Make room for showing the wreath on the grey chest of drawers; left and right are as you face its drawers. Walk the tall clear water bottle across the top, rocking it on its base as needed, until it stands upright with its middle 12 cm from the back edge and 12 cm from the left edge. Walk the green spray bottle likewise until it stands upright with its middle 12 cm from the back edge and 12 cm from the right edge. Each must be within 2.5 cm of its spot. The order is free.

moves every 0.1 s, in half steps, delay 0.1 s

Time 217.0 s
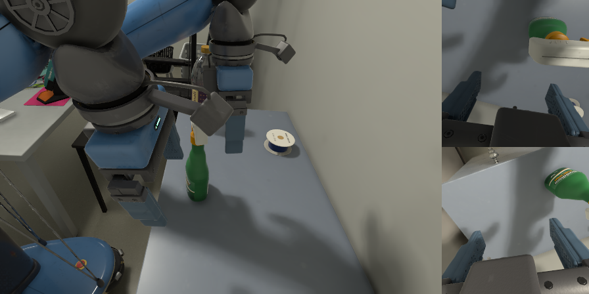C539 R486562302518597515507483598094e401536286 L509562335509599492493508599094e433534361

hold
R494502501500504502500 L501500506498496500500
R488506504501510504500 L502502514494490501500
R481512507503520506500 L502502526488482504500
R471516510505528509500 L503502536484472504500
R464522514508536513500 L505500546482464503500
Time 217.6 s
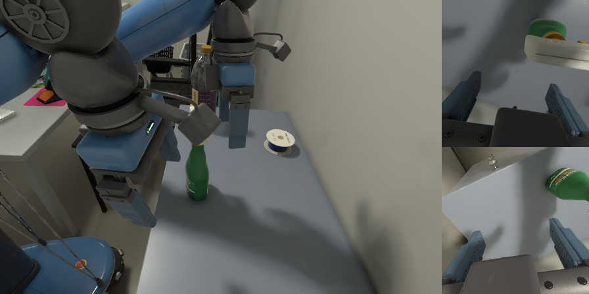C539 R482565303516598515522482596094e399538287 L510563340509599486479516596094e433536366

R456526515510542515500 L504496552478456503500
R454528517512546514500 L500492555478452503500
R452528517514546514500 L496490553480450503500
R452528517514546514500 L493486550480450503500
R452526517514546514500 L489486546480452503500
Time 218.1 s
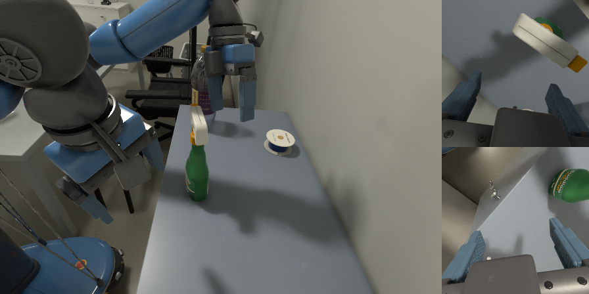C539 R469572308510597521563477574094e390547286 L510561355516595472438532572094e429542377

R452526515514546514500 L486486544481452505500
R450524516514546514500 L482486541479452505500
R448522516517546516500 L478486540477452506500
R446520516517546518500 L473486538475454506496
R444518514517544518500 L469488537470456504500
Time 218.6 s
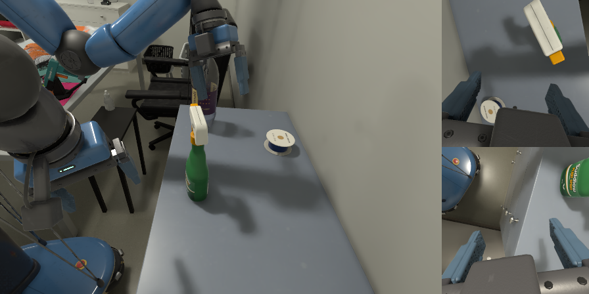C539 R455579312508595531592481535094e377555285 L504557366528588462413540528094e421549385

R442516515519542517500 L467490535468456503494
R440516517521542517500 L467490533466458503500
R440516517521540519500 L467492533466460501496
R444512514521536517500 L463492534466460501500
R453510511518532511500 L463492534465460499500
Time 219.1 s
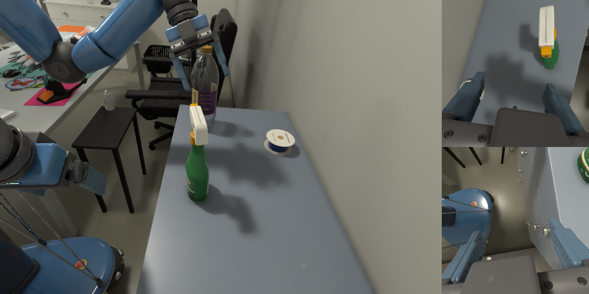C539 R438583316507589546600495495094e361563282 L494554376545574450411539477085e405558391

R465508509515522508500 L463492536465460495500
R477504507511514506500 L463492538465460495495
R486502504507508503500 L464490544467460495500
L465488550469460493496
L466484558471458492500
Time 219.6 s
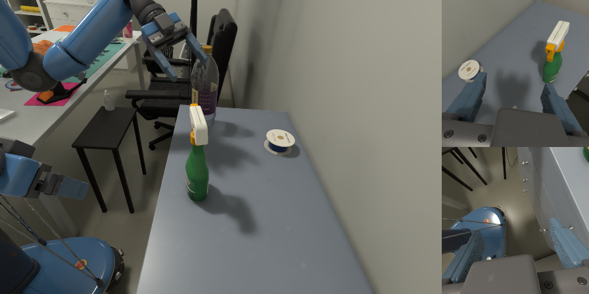C539 R432585318510585552598500481094e353565281 L484551388569554451431529434076e383565389

L470480569475456496500
L480472582482458505500
L493466590492462517500
L510466592498468531500
L521470586500476538500
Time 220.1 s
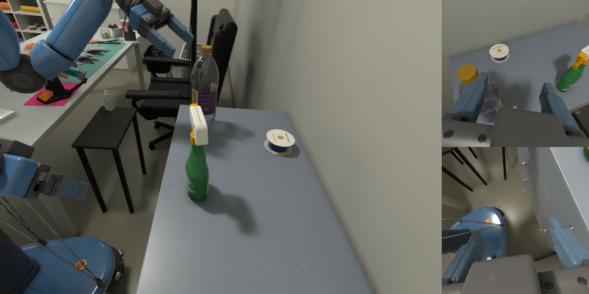C539 R432585318510585552598500481094e353565281 L480543410578556473459514410076e385565394

L527476573500482540500
L528484554497486537500
L525492531496490527500
L518502513498494516500
L511504504499498508500
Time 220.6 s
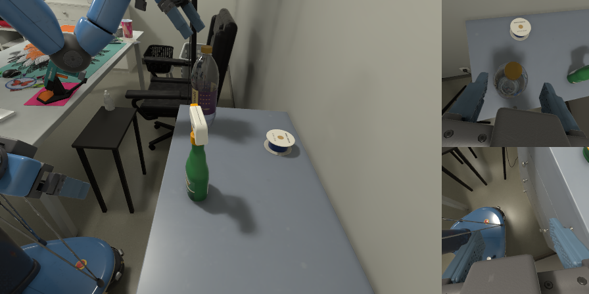C539 R433585318510585552598500481094e353565281 L487541424562576480469500405076e405555406

L504502499
hold
hold
L502500500500502500497
L506506499500506500500
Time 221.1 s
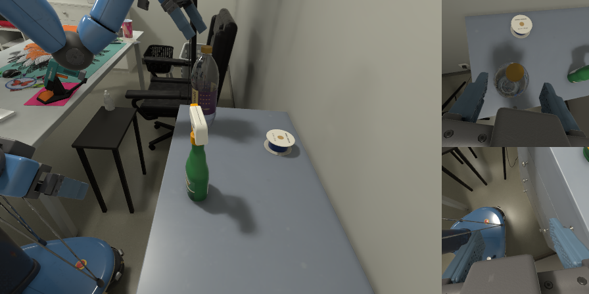C539 R433585318510585552598500481094e353565281 L487541424561577479468500405076e406554407

L512514498500510500500
L518524495500518500494
L525530492502522498492
L527534490500518498492
L527534488500510500492
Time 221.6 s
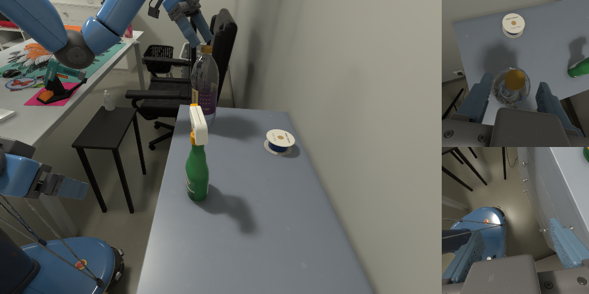C539 R433585318510585552598500481094e353565281 L493548422557576470454500411060e407554407

L519526489500504500493
L511518492500500500500
hold
hold
L500498500
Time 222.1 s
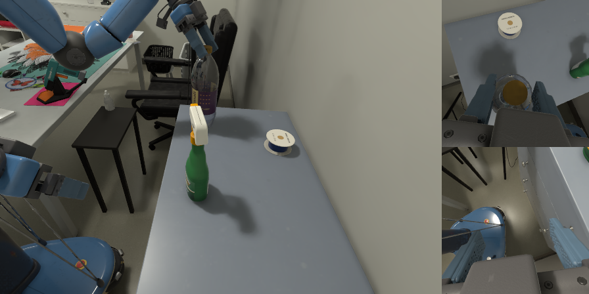C539 R433585318510585552598500481094e353565281 L496552420557577469452500412053e407554406

L500500500500500500492
hold
L500500500500500500492
hold
L500498500500500500492
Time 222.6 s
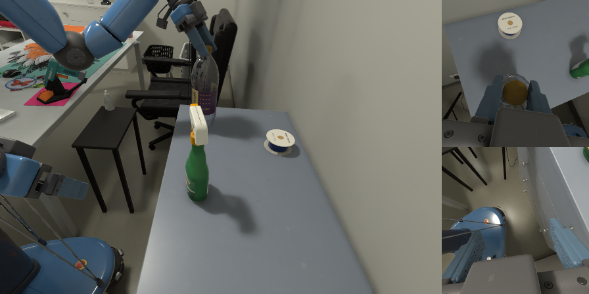C539 R433585318510585552598500481094e353565281 L496552420557577469452500412037e407554405

hold
L500500500500500500492
hold
L500500500500500500492
hold
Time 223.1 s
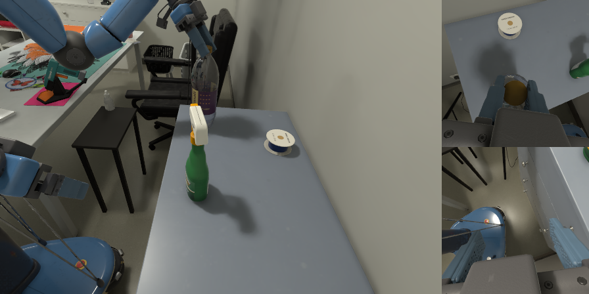C539 R433585318510585552598500481094e353565281 L496552420557576469452500412031e407554406

hold
L513500516493486505500
L525500531487468510500
L523502529487454508500
L516502524491442505500
L507502517494436503500
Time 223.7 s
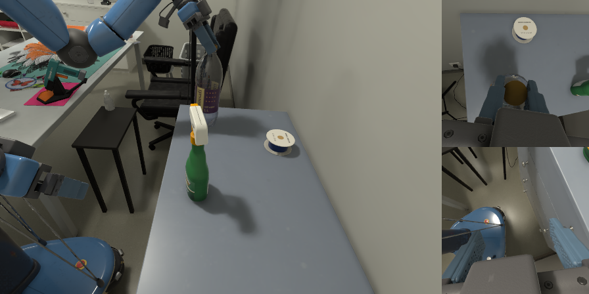C539 R433585318510585552598500481094e353565281 L501552426561577482484490402031e408553405

L502504512496436503500
L499504506498436500500
L499504504500436500500
L498504502500436500500
L500504500500434502500
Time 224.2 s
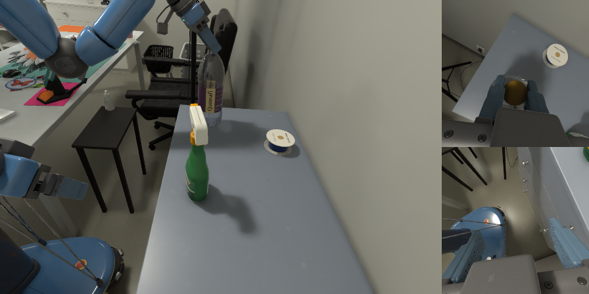C539 R432585318510585552598500481094e353565281 L500552429560577520544489411031e406557396

L503504495503436504500
L508504489505438503500
L519506481509448507500
L528506474512466510500
L534504471512496512500
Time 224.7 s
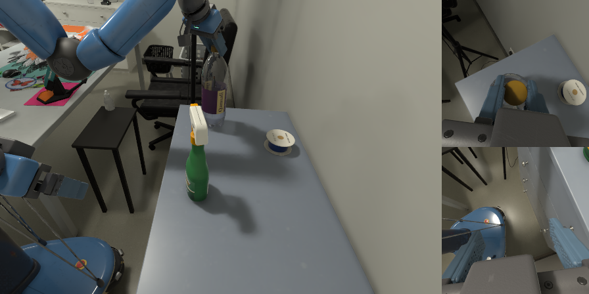C539 R432585318510585552598500481094e353565281 L504552425537576553582500443031e417552387

L534500471512522512500
L527502476509544509500
L519502481505560505500
L512502484502566502500
L506502487502566500500
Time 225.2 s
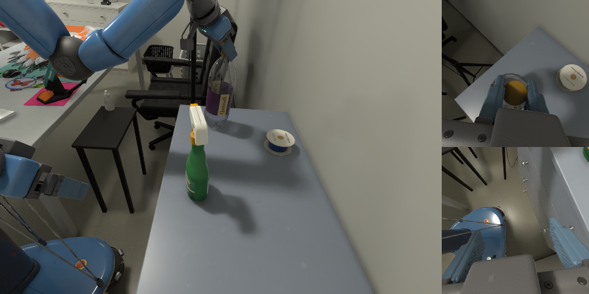C539 R432585318510585552598500481094e353565281 L511552419552575542552511415031e415553387

L504502489502566500500
L503502493500566500500
L501502496498566500500
L502502500496566501500
L505504503494566503500
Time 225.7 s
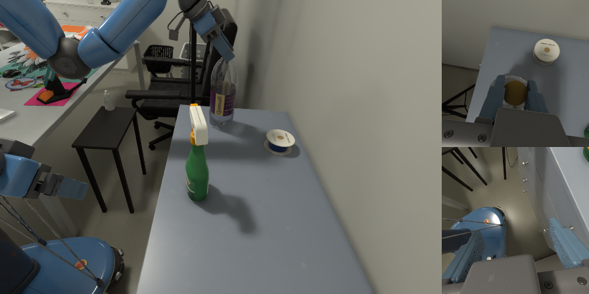C539 R432585318510585552598500481094e353565281 L512552417566575503492511401031e411554396

L507504509493564505500
L517506518489552508500
L526506526485536510500
L529504532483508511500
L529500532485478510500
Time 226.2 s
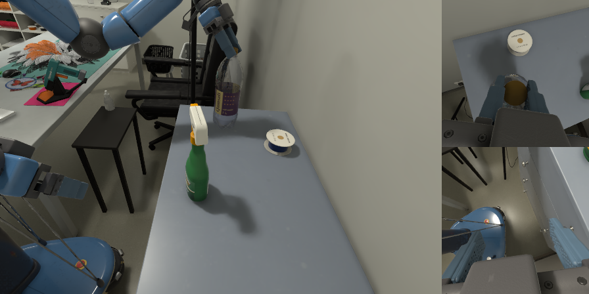C539 R432585318510585552598500481094e353565281 L517552423557577470456497410031e420544409

L522502527489454508500
L513502522493440505500
L507504517494436503500
L504504514496436501500
L501504508496434501500
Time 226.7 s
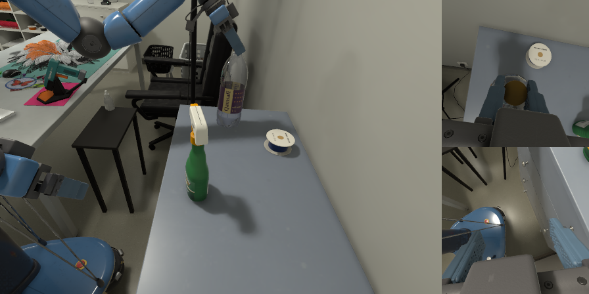C539 R432585318510585552598500481094e353565281 L520552429563577496508489401031e420546404

L499504506498434500500
L498504502500434500500
L500504498502434500500
L503504493502436502500
L509504491505438505500
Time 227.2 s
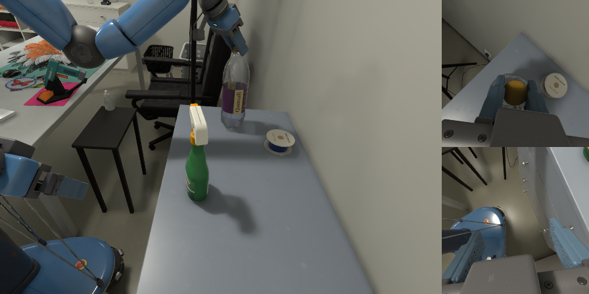C539 R432585318510585552598500481094e353565281 L520552430553577536564491424031e422547394

L520506483509448509500
L529506476512464510500
L534504471512494512500
L534500469512522510500
L528502474509546507500
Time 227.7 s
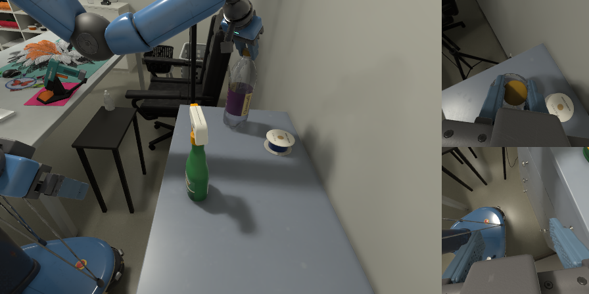C539 R433585318510585552598500482094e353565281 L528552423537575554578507437031e433539386

L521502481507560505500
L512502486502564502500
L506502489502566500500
L504502489502566500500
L503502493500566500500
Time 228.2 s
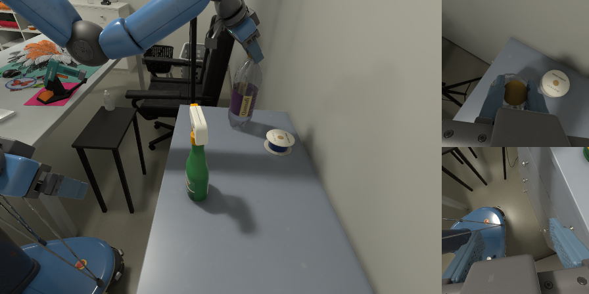C539 R432585318510585552598500481094e353565281 L531552419560575528529512405031e426545391

L502502498498566500500
L502504500496566501500
L505504503494566503500
L509504509492564503500
L517506520489552506500
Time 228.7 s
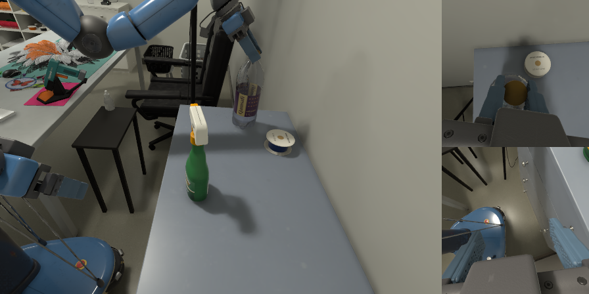C539 R432585318510585552598500481094e353565281 L532552420564575485468508406031e427541404

L524506527485536510500
L529504532484506513500
L529502532483476511500
L522500527487454508500
L513502522491442505500
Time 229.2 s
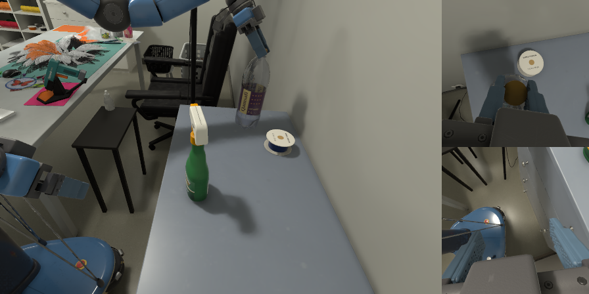C539 R433585318510585552598500481094e353565281 L539552428559577475471491405031e434529412

L507502517494436503500
L504502514496434501500
L501502510498434500500
L499502506498434500500
L498502502500434500500
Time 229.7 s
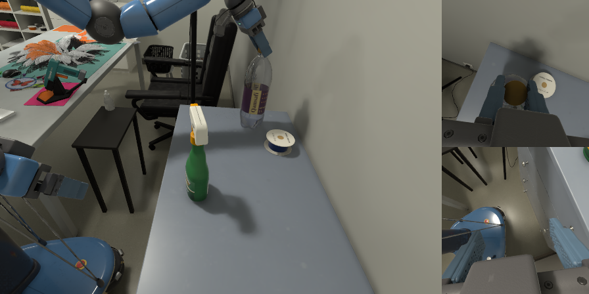C539 R432585318510585552598500481094e353565281 L539552432562577512532489406031e432536403

L500502498502434500500
L503502493504434501500
L508504489505436503500
L519504481509448507500
L527506478512462510500
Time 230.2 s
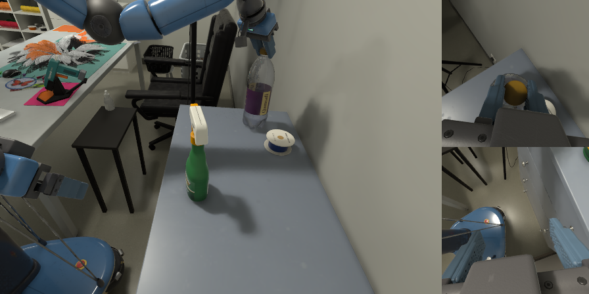C539 R432585318510585552598500481094e353565281 L541552430542577548579496438031e441528391

L520504485507480507500
hold
L500502500498498498500
hold
hold
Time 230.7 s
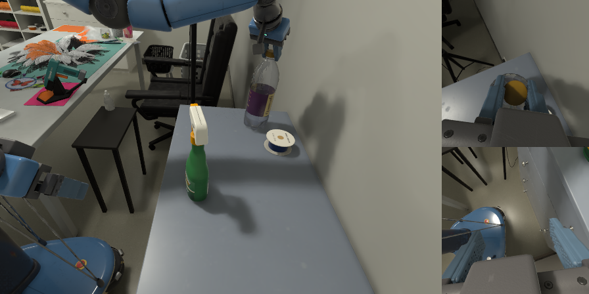C539 R432585318510585552598500482094e353565281 L544552428534577554584501446031e445521389

L511498480509512503500
L519496463517526506500
L517496463515540504500
L510498474510552502500
L504498487504558501500
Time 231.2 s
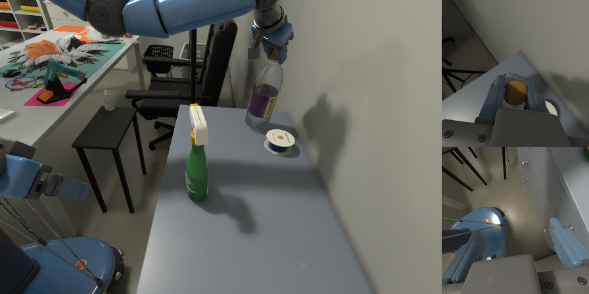C539 R433585317510585552598500481094e353565281 L547552421547573550565510425031e442527386

L502500498500558500500
L503500508498558498500
L506500515494556501500
L514502526488544504500
L520502539483528507500
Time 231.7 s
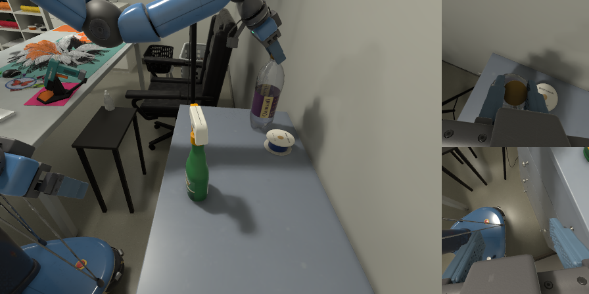C539 R432585318510585552598500482094e353565281 L549552423564575516520504402031e437532397

L518500552479506505500
L513496557478482503500
L506498538488460500500
L502500512500446498500
L507502477512454500500
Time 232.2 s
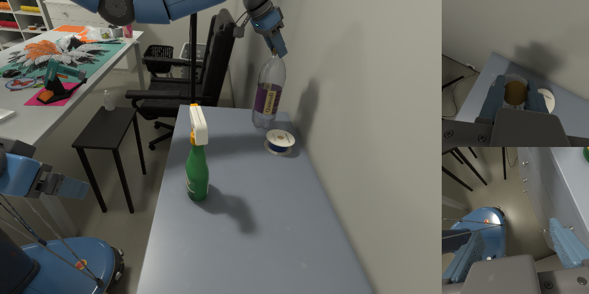C539 R432585318510585552598500481094e353565281 L551552434560578518540490409031e441524402

L511502454521470503500
L509502464514484502500
L504500487504494501500
hold
hold
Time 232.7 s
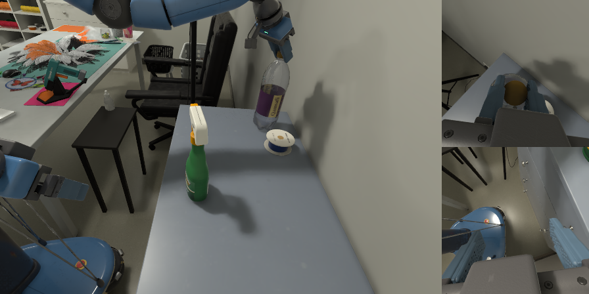C539 R433585318510585552598500482094e353565281 L553552427554577535553501415031e444522394

L498500502498502498531
hold
hold
L502500498
hold
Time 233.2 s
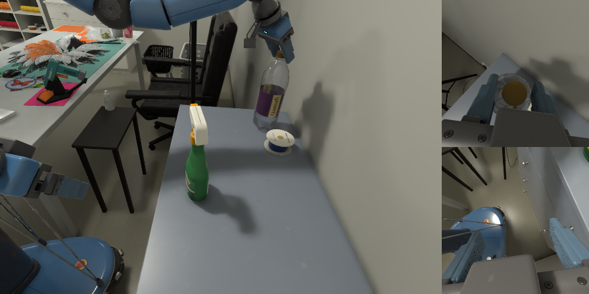C539 R433585318510585552598500481094e353565281 L553552427555577534553500415061e444523395

hold
hold
hold
L500498500
hold
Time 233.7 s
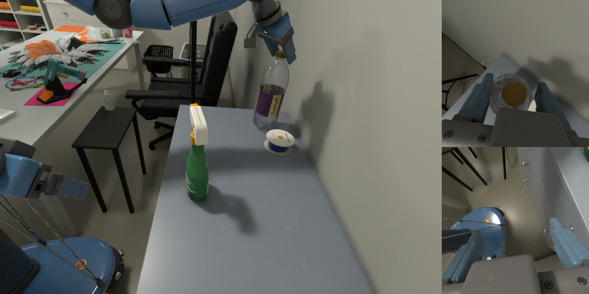C539 R433585318510585552598500482094e353565281 L553552428555577534553500415062e444523395

hold
hold
hold
L489486496
L478474487
L464466473502508500500
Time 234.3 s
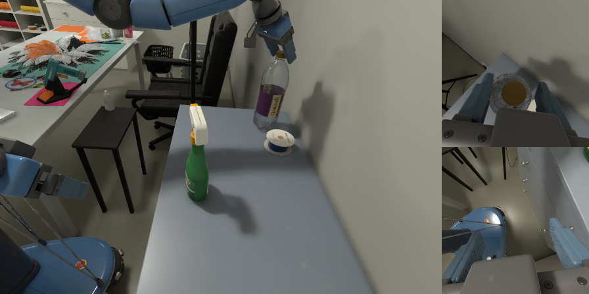C539 R433585318510585552598500482094e353565281 L552550427555576534553499415062e442525394

L451464459504518497500
L444478448503532493500
L443496442503546491503
L444510440501552490500
L446516439501552490505
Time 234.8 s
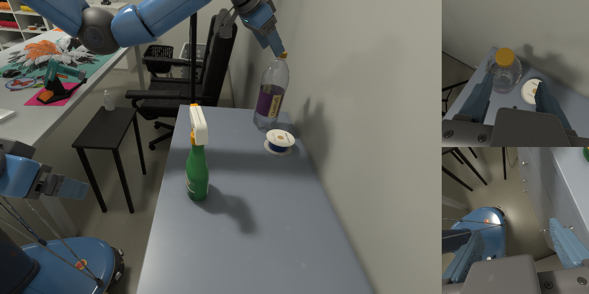C539 R433585318510585552598500482094e353565281 L538545413567572518526500403062e428543392

L447516441501552490500
L446514439498554488503
L446510437498554488500
L444508438497554490503
L442508440495552491500
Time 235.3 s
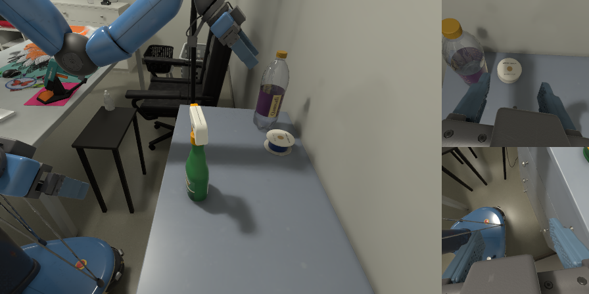C539 R433585318510585552598500482094e353565281 L523548396574565482476499403072e413554392

L440506438495554491503
L441506440495554491500
L439508440493554491500
L436510439491554491500
L436512437491552493500
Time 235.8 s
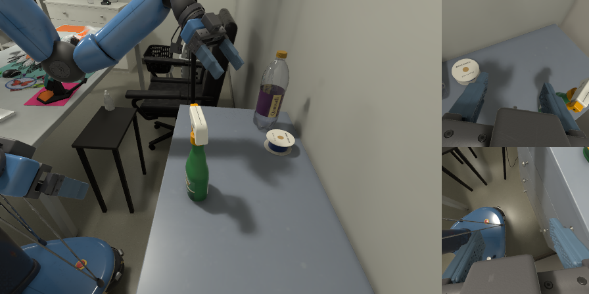C539 R433585318510585552598500482094e353565281 L506550379560557444432499427075e405558393

L437516432491552493500
L441520432491550493500
L452524434491542495500
L467526440493532497500
L485522454496518499500
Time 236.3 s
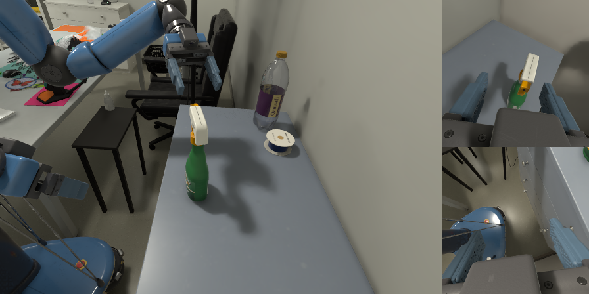C539 R433585318510585552598500481094e353565281 L492556361533548419407500463075e401560390

L497516468498508500500
L500508484
hold
hold
hold
hold
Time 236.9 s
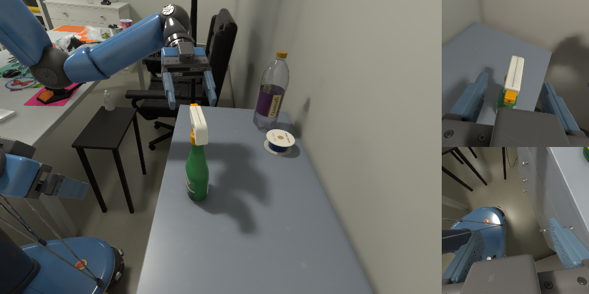C539 R433585318510585552598500481094e353565281 L490559355528547416405500468075e401560389

R500500500
R500504500
R500508500e500510500 L500498500e504508501
R500514500e502516500 Le506514501
R500516500e502520500 Le508516501
R500520500e500522500 Le510518502
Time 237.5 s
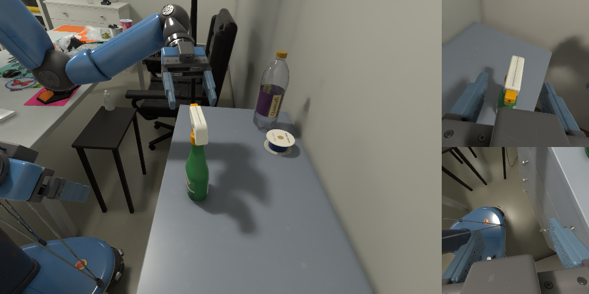C539 R433588318510585552598500482094e353568281 L491558355528547416405500468075e402562389

R500526500e500526500 Le510522502
R500530500e500530500 L500498500e512524502
R498532500e500534500 Le515526504
R498534500e500536500 Le517528504
R500536500e500538500 Le517530504
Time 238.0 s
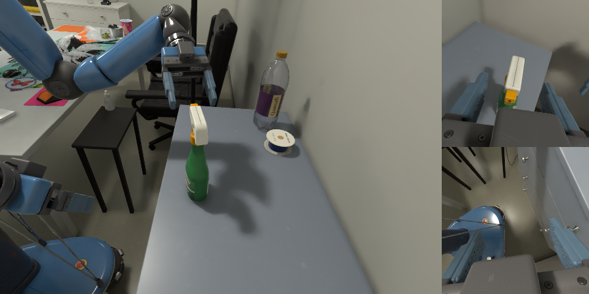C539 R433597318510585552598500481094e353577281 L491558355528547416405500468075e406569390

R500538500e500538500 Le519530503
R500540500e500540500 Le519530503
R500542500e500540500 Le519530503
R500542500e500540500 Le521528505
R500542500e498540500 Le521528505
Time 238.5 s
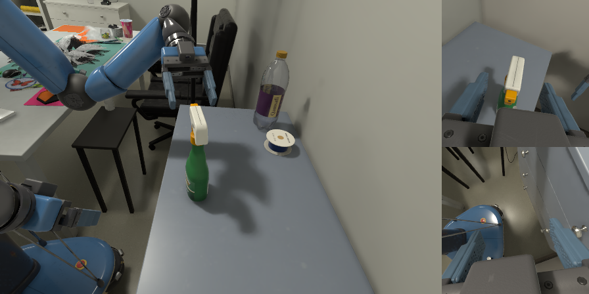C539 R433608318510585552598500481094e353588281 L491558355528547416405500468075e411578391

R498542500e498540500 Le521528505
R498542500e498540500 Le521526505
R500540500e500540500 Le521526505
R500536498e502540500 Le523524505
R500534498e502540500 Le523524505
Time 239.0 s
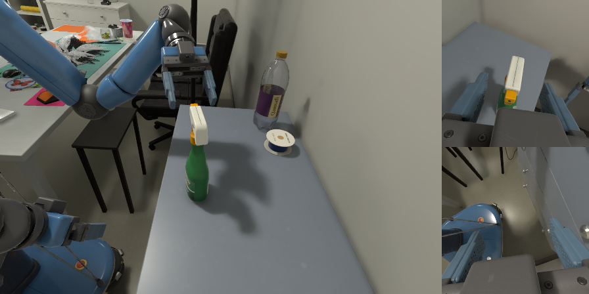C539 R433620318510585552598500482094e353599281 L491558355528547416405500468075e417585392

R500532500e504540499 Le523524505
R500528500e502534502 Le519520503
R500524500e500528500 L500500500e515516504
R500520500e500522500 Le510512502
R498518500e500518500 Le509510503
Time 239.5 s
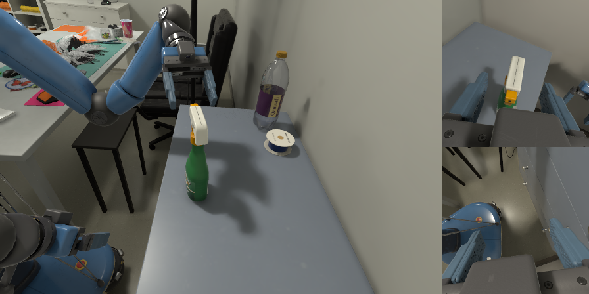C539 R433627318510585552598500481094e353608281 L491558355528547416405500468075e422590393

R498514500e500512500
R500508500e500508500
R500504500
hold
hold
L501506492500500500497
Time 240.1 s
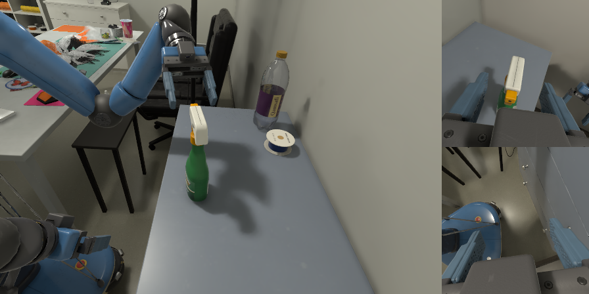C539 R433630318510585552598500481094e353610281 L491558355528547416405500468075e423591394

L505510481500498500492
R500500500 L510514470500496500500
L512518462500494500500
L514522459
L512520462
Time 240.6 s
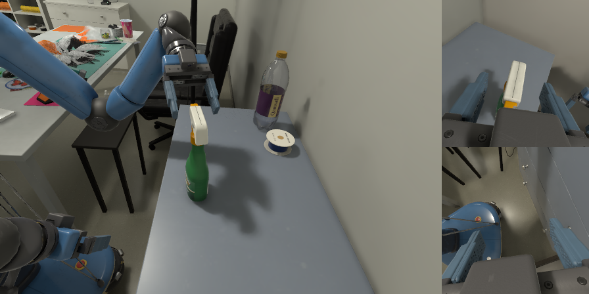C539 R433630318510585552598500481094e353610281 L493562348530547417406500466075e422593389

L510516470
L506510483
L501504492500498500492
hold
L500500500
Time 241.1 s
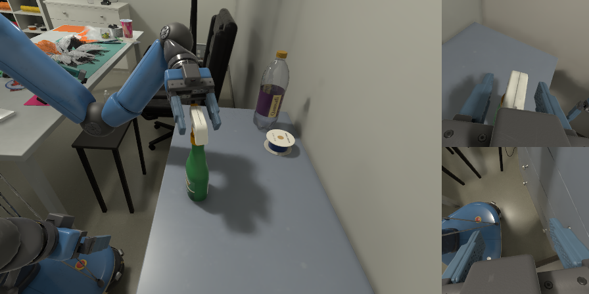C539 R433630318510585552598500481094e353610281 L495565342531547418406500465059e421594386

L500500500500500500492
hold
L500500500500500500492
hold
L500500500500500498492
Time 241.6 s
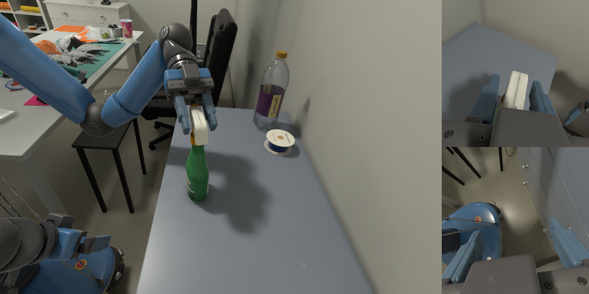C539 R433630318510585552598500481094e353610281 L495565342531547418407500465043e421594386

hold
L498500500500500500492
hold
L500500500500500500492
hold
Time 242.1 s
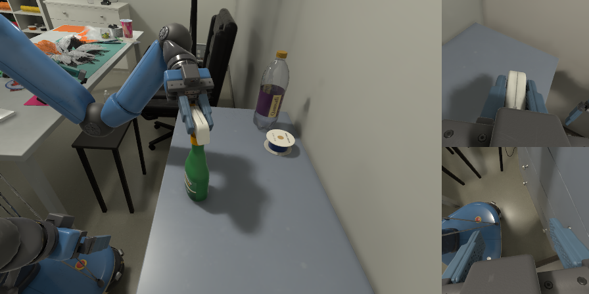C539 R433630318510585552598500481094e353610281 L495565342531547417406500465028e420594386

L500500502500500500492
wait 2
L500500500
hold
L502500502500498502500
L515500506497486509500
L527500508494470515500
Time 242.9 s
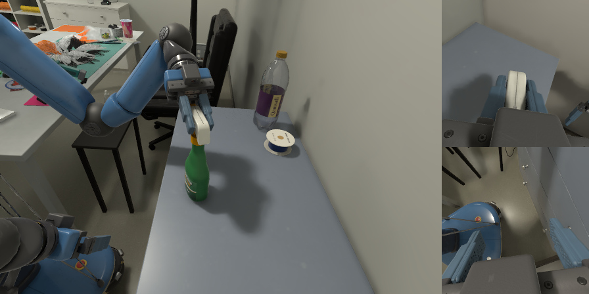C539 R433630318510585552598500481094e353610281 L497565342534547418408497460028e421594386

L526500508494452513500
L517502508495438509500
L511502506497432507500
L505502507497432505500
L503502506496432503500
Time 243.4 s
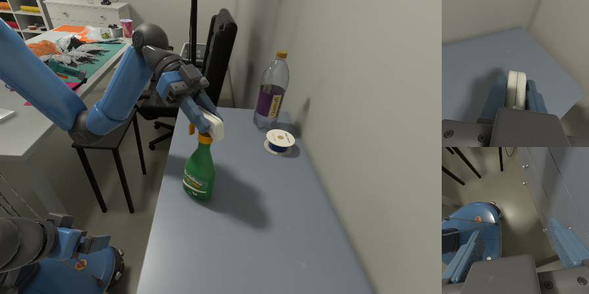C539 R432630318510585552598500481094e353610281 L501565345570548447444489418028e411600379

L501502504498432500500
L498502500500432500500
L498502498500434500500
L497502494504432499500
L500502488506434501500
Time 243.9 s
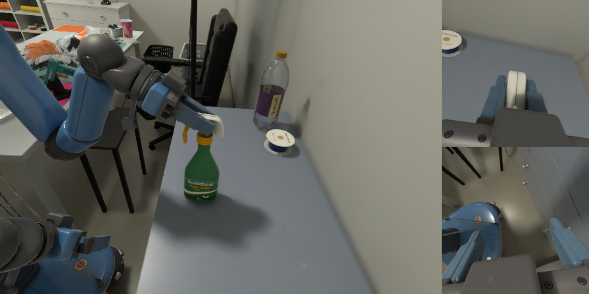C539 R432630318510585552598500482094e353610281 L501565346588547501506491401028e406601365

L503504477510446502500
L507504469517464504500
L506502461520492501500
L503498455520518499500
L500500462514542498500
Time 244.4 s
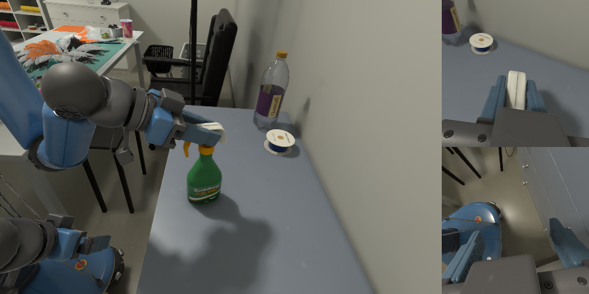C539 R433630318510585552598500481094e353610281 L502565337585544528527508404028e407597353

L500502474508558499500
L500502488502564502500
L504504497496562503500
L512504512489550506500
L520504523485532510500
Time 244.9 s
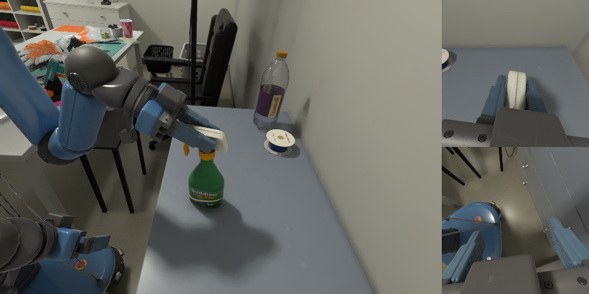C539 R432630318510585552598500481094e353610281 L503565334586546479474505404028e407601365

L528502522486504514500
L529500516490480514500
L522502509494458511500
L513502506495444509500
L507502505495440505500
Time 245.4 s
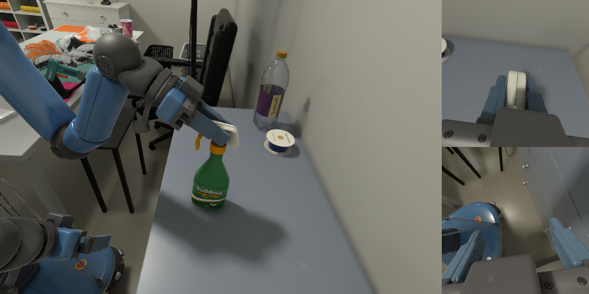C539 R432630318510585552598500481094e353610281 L509565339585553494497493400028e413596362

L503502506496440503500
L501502504496438503500
L498502502498438502500
L495502497500440500500
L495502495502440500500
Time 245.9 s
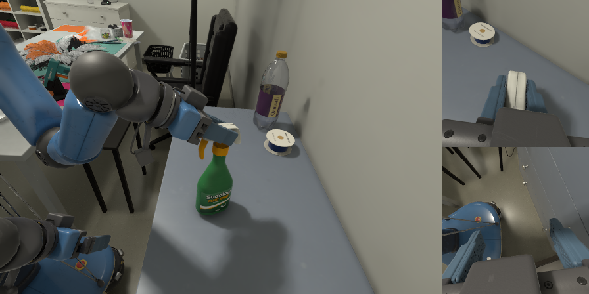C539 R432630318510585552598500481094e353610281 L509565340574553542553492416028e417589348

L499502490502440502500
L502502484507442503500
L504502475510454502500
L508502471515470504500
L509500464517496504500
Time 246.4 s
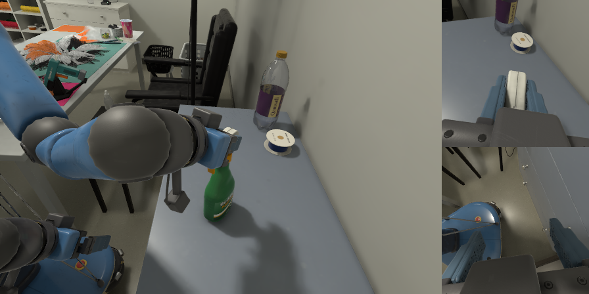C539 R433630318510585552598500481094e353610281 L510565334545547576586500449028e426571335

L511498462516524502500
L509500466514546500500
L506500473510560499500
L505502481506566499500
L504502487504566499500
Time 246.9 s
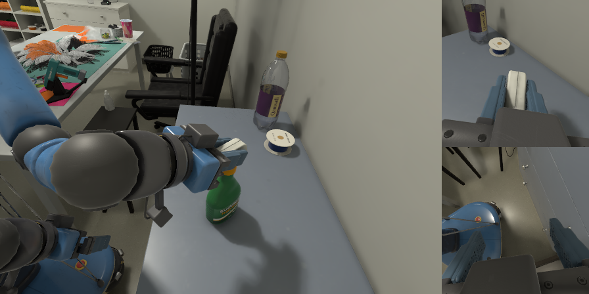C539 R432630318510585552598500481094e353610281 L512565326574539555558506419028e417583338

L503504491502566500500
L503504495500566500500
L508504497498566502500
L512504498499562504500
L521506503495552509500
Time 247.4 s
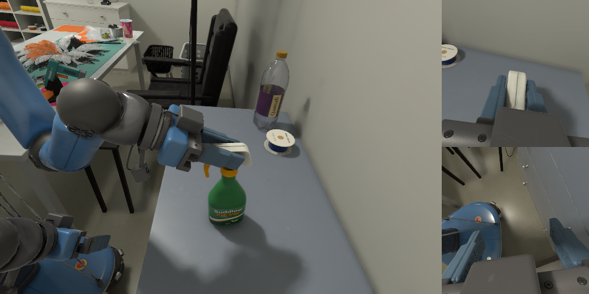C539 R432630318510585552598500481094e353610281 L514565324591541503501504400028e411595354

L529506508492536515500
L532504513490508516500
L531500516490482514500
L522502515492460511500
L514502512493446507500
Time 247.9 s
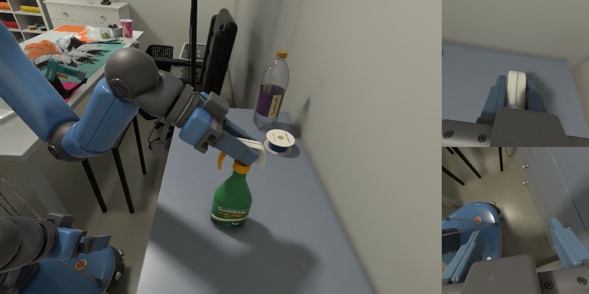C539 R432630318510585552598500481094e353610281 L521565328585553499503494400028e420589354

L505502507497442505500
L501502504498440502500
L496502501498440500500
L495502497500440500500
L497502492502442502500
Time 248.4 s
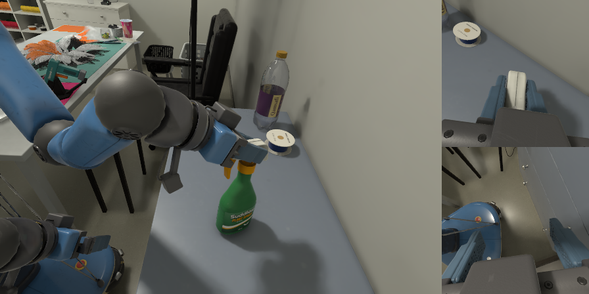C539 R432630318510585552598500481094e353610281 L521565328572553545557493418028e425578341

L498502486506444501500
L500502476510456501500
L503504469514470502500
L507502469515492504500
L514500470515516506500
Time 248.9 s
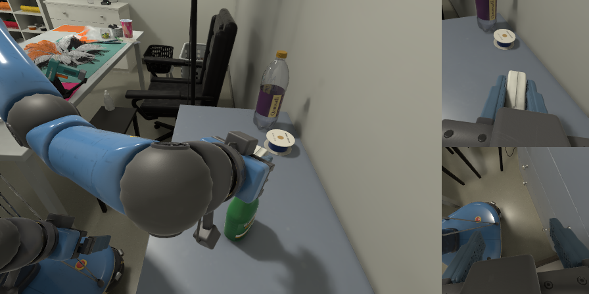C539 R433630318510585552598500481094e353610281 L522565322551546573581502442028e432556329

L516500471511538506500
L514502474509552505500
L509502478508558501500
L506502483506560499500
L504502487504560499500
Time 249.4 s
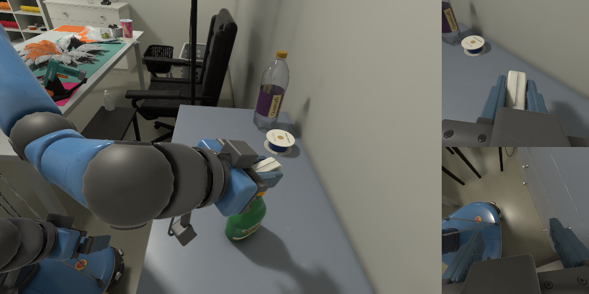C539 R432630318510585552598500481094e353610281 L525565315578543546547509412028e424574334

L502502488504560499500
L501502490504560499500
L499502492502558500500
L499502494500558500500
L499502496498560500500
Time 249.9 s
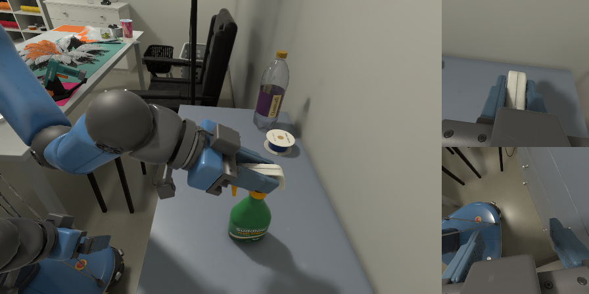C539 R432630318510585552598500482094e353610281 L525565312590543497492509401028e419588348

L502502498498560500500
L504504499498558502500
L512504502495550507500
L521504507494540513500
L517504508496524511500
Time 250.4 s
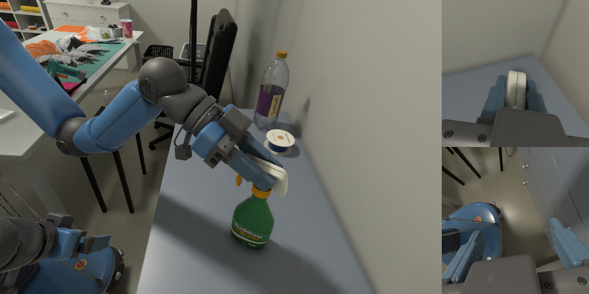C539 R432630318510585552598500481094e353610281 L528565312575546453446501416028e425588361

hold
L500502500500502500500
hold
hold
hold
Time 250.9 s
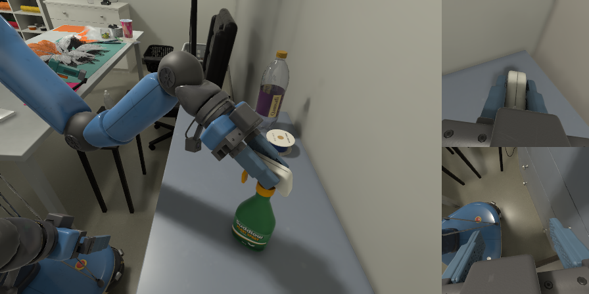C539 R432630318510585552598500481094e353610281 L529565312572547449443500418028e426587362

hold
L512500510493486505500
L519500519488470512500
L517500520489454510500
L512500514491442507500
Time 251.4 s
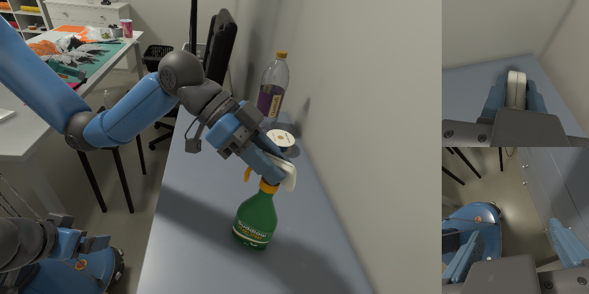C539 R433630318510585552598500481094e353610281 L532565316579548462461492408028e426586360

L505502509495438505500
L499502506496436503500
L496502503498436500500
L496502499500436500500
L497502494504436501500
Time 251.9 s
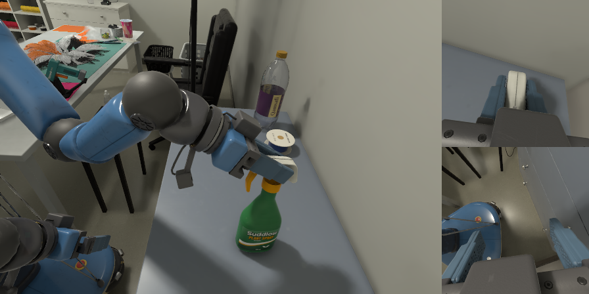C539 R432630318510585552598500481094e353610281 L532565317587548513520489403028e425581345

L500502488506438501500
L505502477510452502500
L508502471515466506500
L509500466517490506500
L511498462517518506500
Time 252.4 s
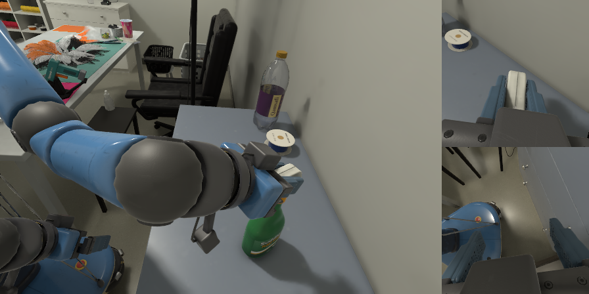C539 R433630318510585552598500481094e353610281 L533565311574545550555503417028e430560330

L511500464515538504500
L507500469510552501500
L502502475506560499500
L499502482504562499500
L500502488502562500500
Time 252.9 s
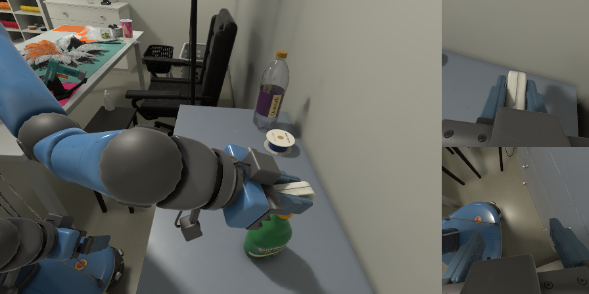C539 R432630318510585552598500481094e353610281 L535565303589543515511511401028e425575337

L501502492500560498500
L501502496498560500500
L504502499494560503500
L511502506491550505500
L518502515489536508500
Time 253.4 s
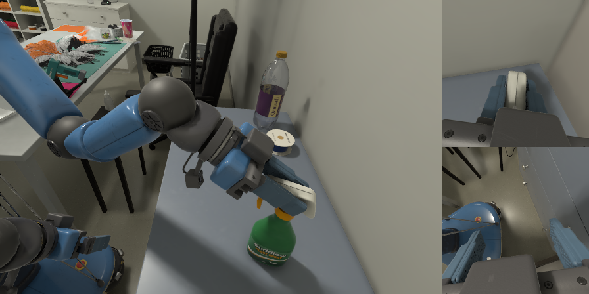C539 R432630318510585552598500481094e353610281 L536565302582545465459504409028e427582352

L526502522485512510500
L528500526486484512500
L522500523487460510500
L513500518491446505500
L504502512494438503500
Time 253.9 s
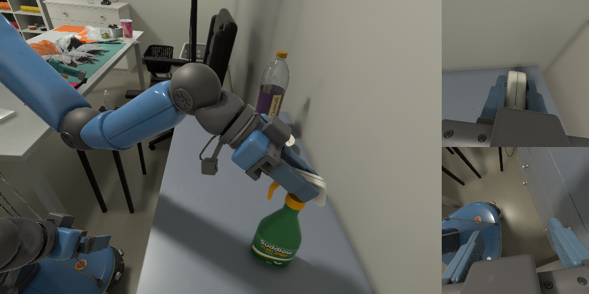C539 R432630318510585552598500481094e353610281 L541565308584548475477490403028e431579352

L499502506498436502500
L496502499502436500500
L497502490506438499500
L499502482510450501500
L504502473514464502500
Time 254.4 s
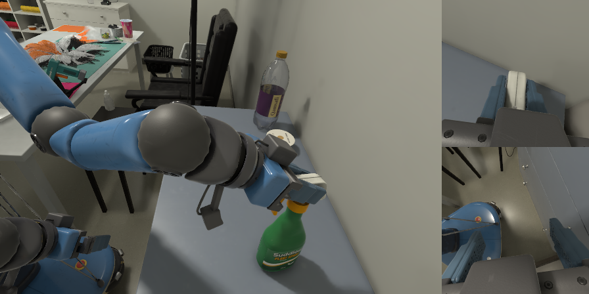C539 R432630318510585552598500481094e353610281 L541565307584547527533494406028e431565335

L505502467517484504500
L509500464517510506500
L511500464515534506500
L507502469510552502500
L502502475508562501500
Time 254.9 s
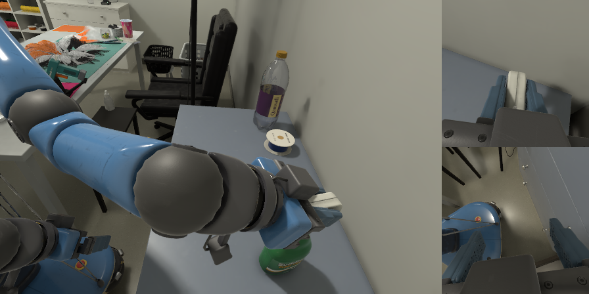C539 R433630318510585552598500482094e353610281 L543565298587546521519509402028e432561332

L499502482506566499500
L498502486504566497500
L494502489502566498500
L495502491500566498500
L495502495500564500500
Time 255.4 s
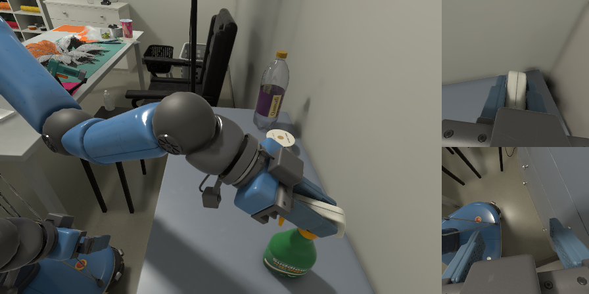C539 R432630318510585552598500481094e353610281 L542565293583545467458511410028e431575347

L497502496498564500500
L500502500496566503500
L509502503495560507500
L519504507494546511500
L526502512492526515500
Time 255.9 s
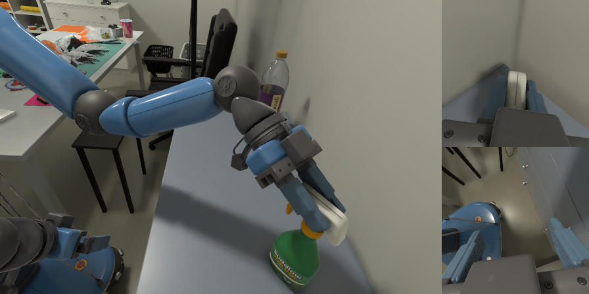C539 R432630318510585552598500481094e353610281 L544565293550546427417503445028e443565358

L531500516490498516500
L529500516492472515500
L522500515494452511500
L514502514495442507500
L508502511496440503500
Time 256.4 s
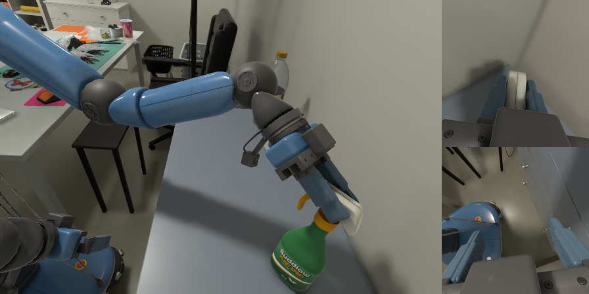C539 R432630318510585552598500481094e353610281 L550565298564547439436489424028e442566357

L503502508498440500500
L501502504500440500500
L500502500502440500500
L499502496504440497500
L498502488508446497500
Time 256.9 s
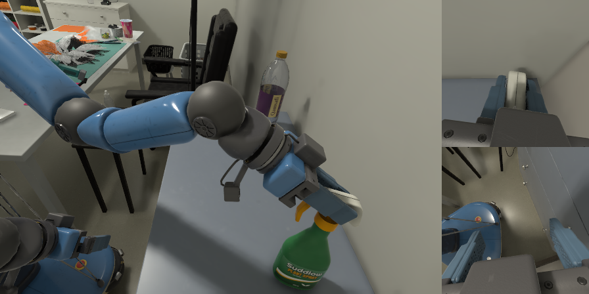C539 R432630318510585552598500482094e353610281 L551565299587547484487491401028e435568344

L498504476514458498500
L501502465518478499500
L500500458520506499500
L500500460518530499500
L497502468512550500500
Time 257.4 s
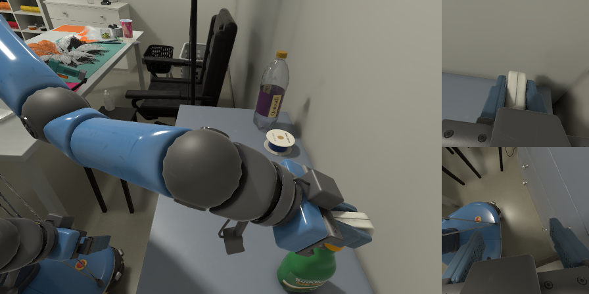C539 R433630318510585552598500482094e353610281 L551565289589545500495509400028e435558334

L495502479506560499500
L494502487502564498500
L495502493500564500500
L500502498498564500500
L507502505493558505500
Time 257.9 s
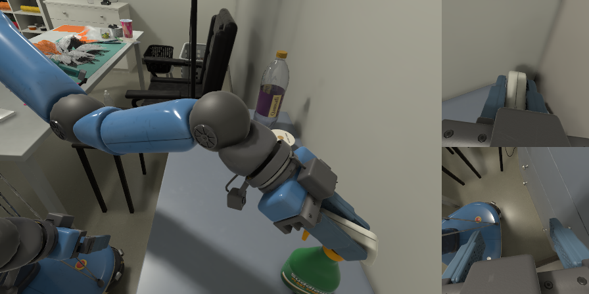C539 R432630318510585552598500481094e353610281 L549565285574546451441510420028e438565347

L518502513490546512500
L527502520488524514500
L532500524486498516500
L530500522488478514500
L521502519491460509500
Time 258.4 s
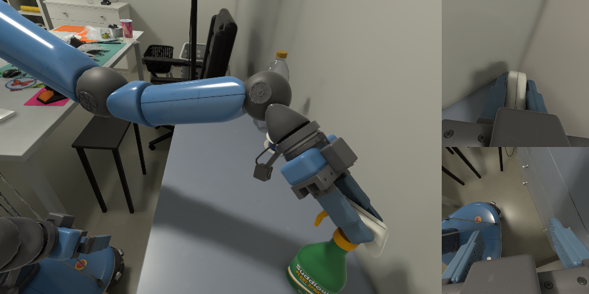C539 R433630318510585552598500481094e353610281 L556565291561546435431491428028e446555354

L512502514495450505500
L505502507498446502500
L501502504500446500500
L497502496504446497500
L496502486510452497500
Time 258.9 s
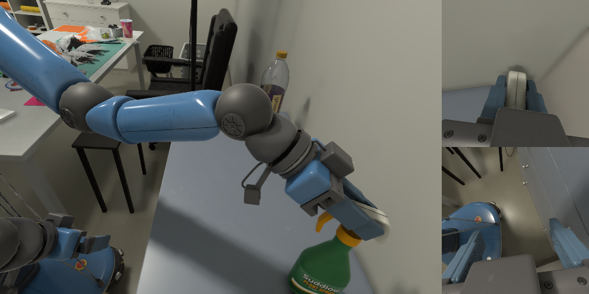C539 R432630318510585552598500482094e353610281 L557565293584547472473490404028e440560344

L496502474516464496500
L496502472514478496500
L498502484506490499500
hold
hold
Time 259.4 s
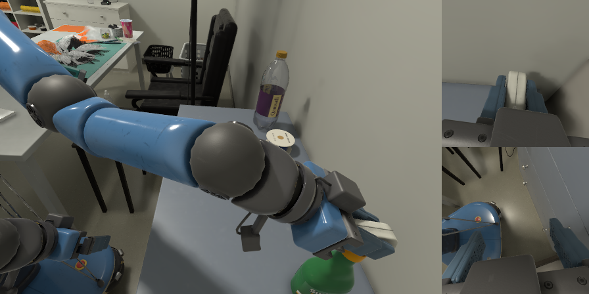C539 R432630318510585552598500482094e353610281 L556565288589546493492500400028e438552335

hold
L500500500500500500534
hold
hold
hold
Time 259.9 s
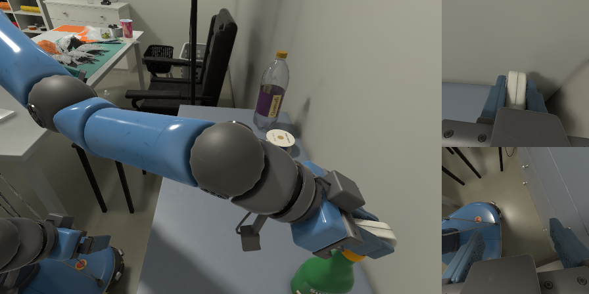C539 R433630318510585552598500481094e353610281 L556565288589546493492500400035e438552335

hold
L500498500
hold
hold
L494496501
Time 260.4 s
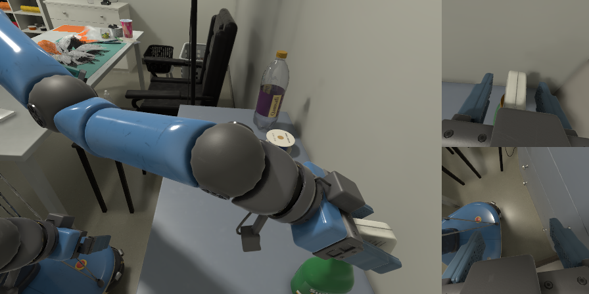C539 R433630318510585552598500481094e353610281 L556566288589546493492500400062e438552335

L484490502
L470482502
L450476505
L436470505500500500508
L428470507
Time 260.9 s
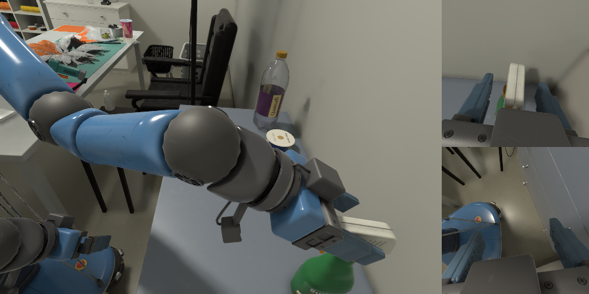C539 R433630318510585552598500482094e353610281 L546560289589546492492500400062e433563336

L424474507500500500519
L424478507
L426478507502500500528
L432480508
L444484504500500500504
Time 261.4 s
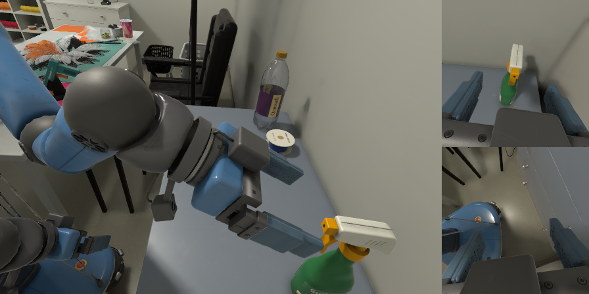C539 R433630318510585552598500482094e353610281 L525554291589546492491500400090e424575336

L460490504
L478494501
L492498501
hold
hold
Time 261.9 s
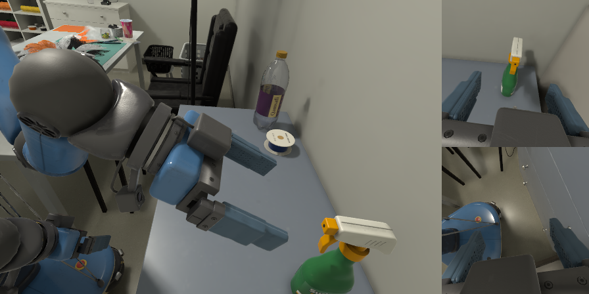C539 R433630318510585552598500481094e353610281 L520552291589546492491500400094e421577335

L500498500
hold
hold
L500498500
hold
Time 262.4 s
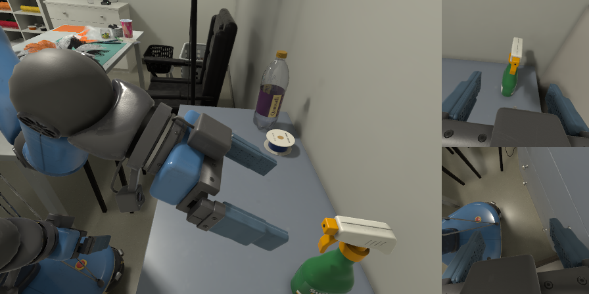C539 R433630318510585552598500481094e353610281 L520552291589546492491500400094e421577335

L500498500
hold
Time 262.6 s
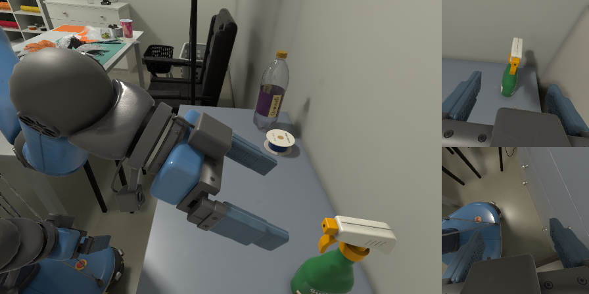C539 R433630318510585552598500481094e353610281 L520552291589546492491500400094e421577335

hold
hold
hold
hold
hold
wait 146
done
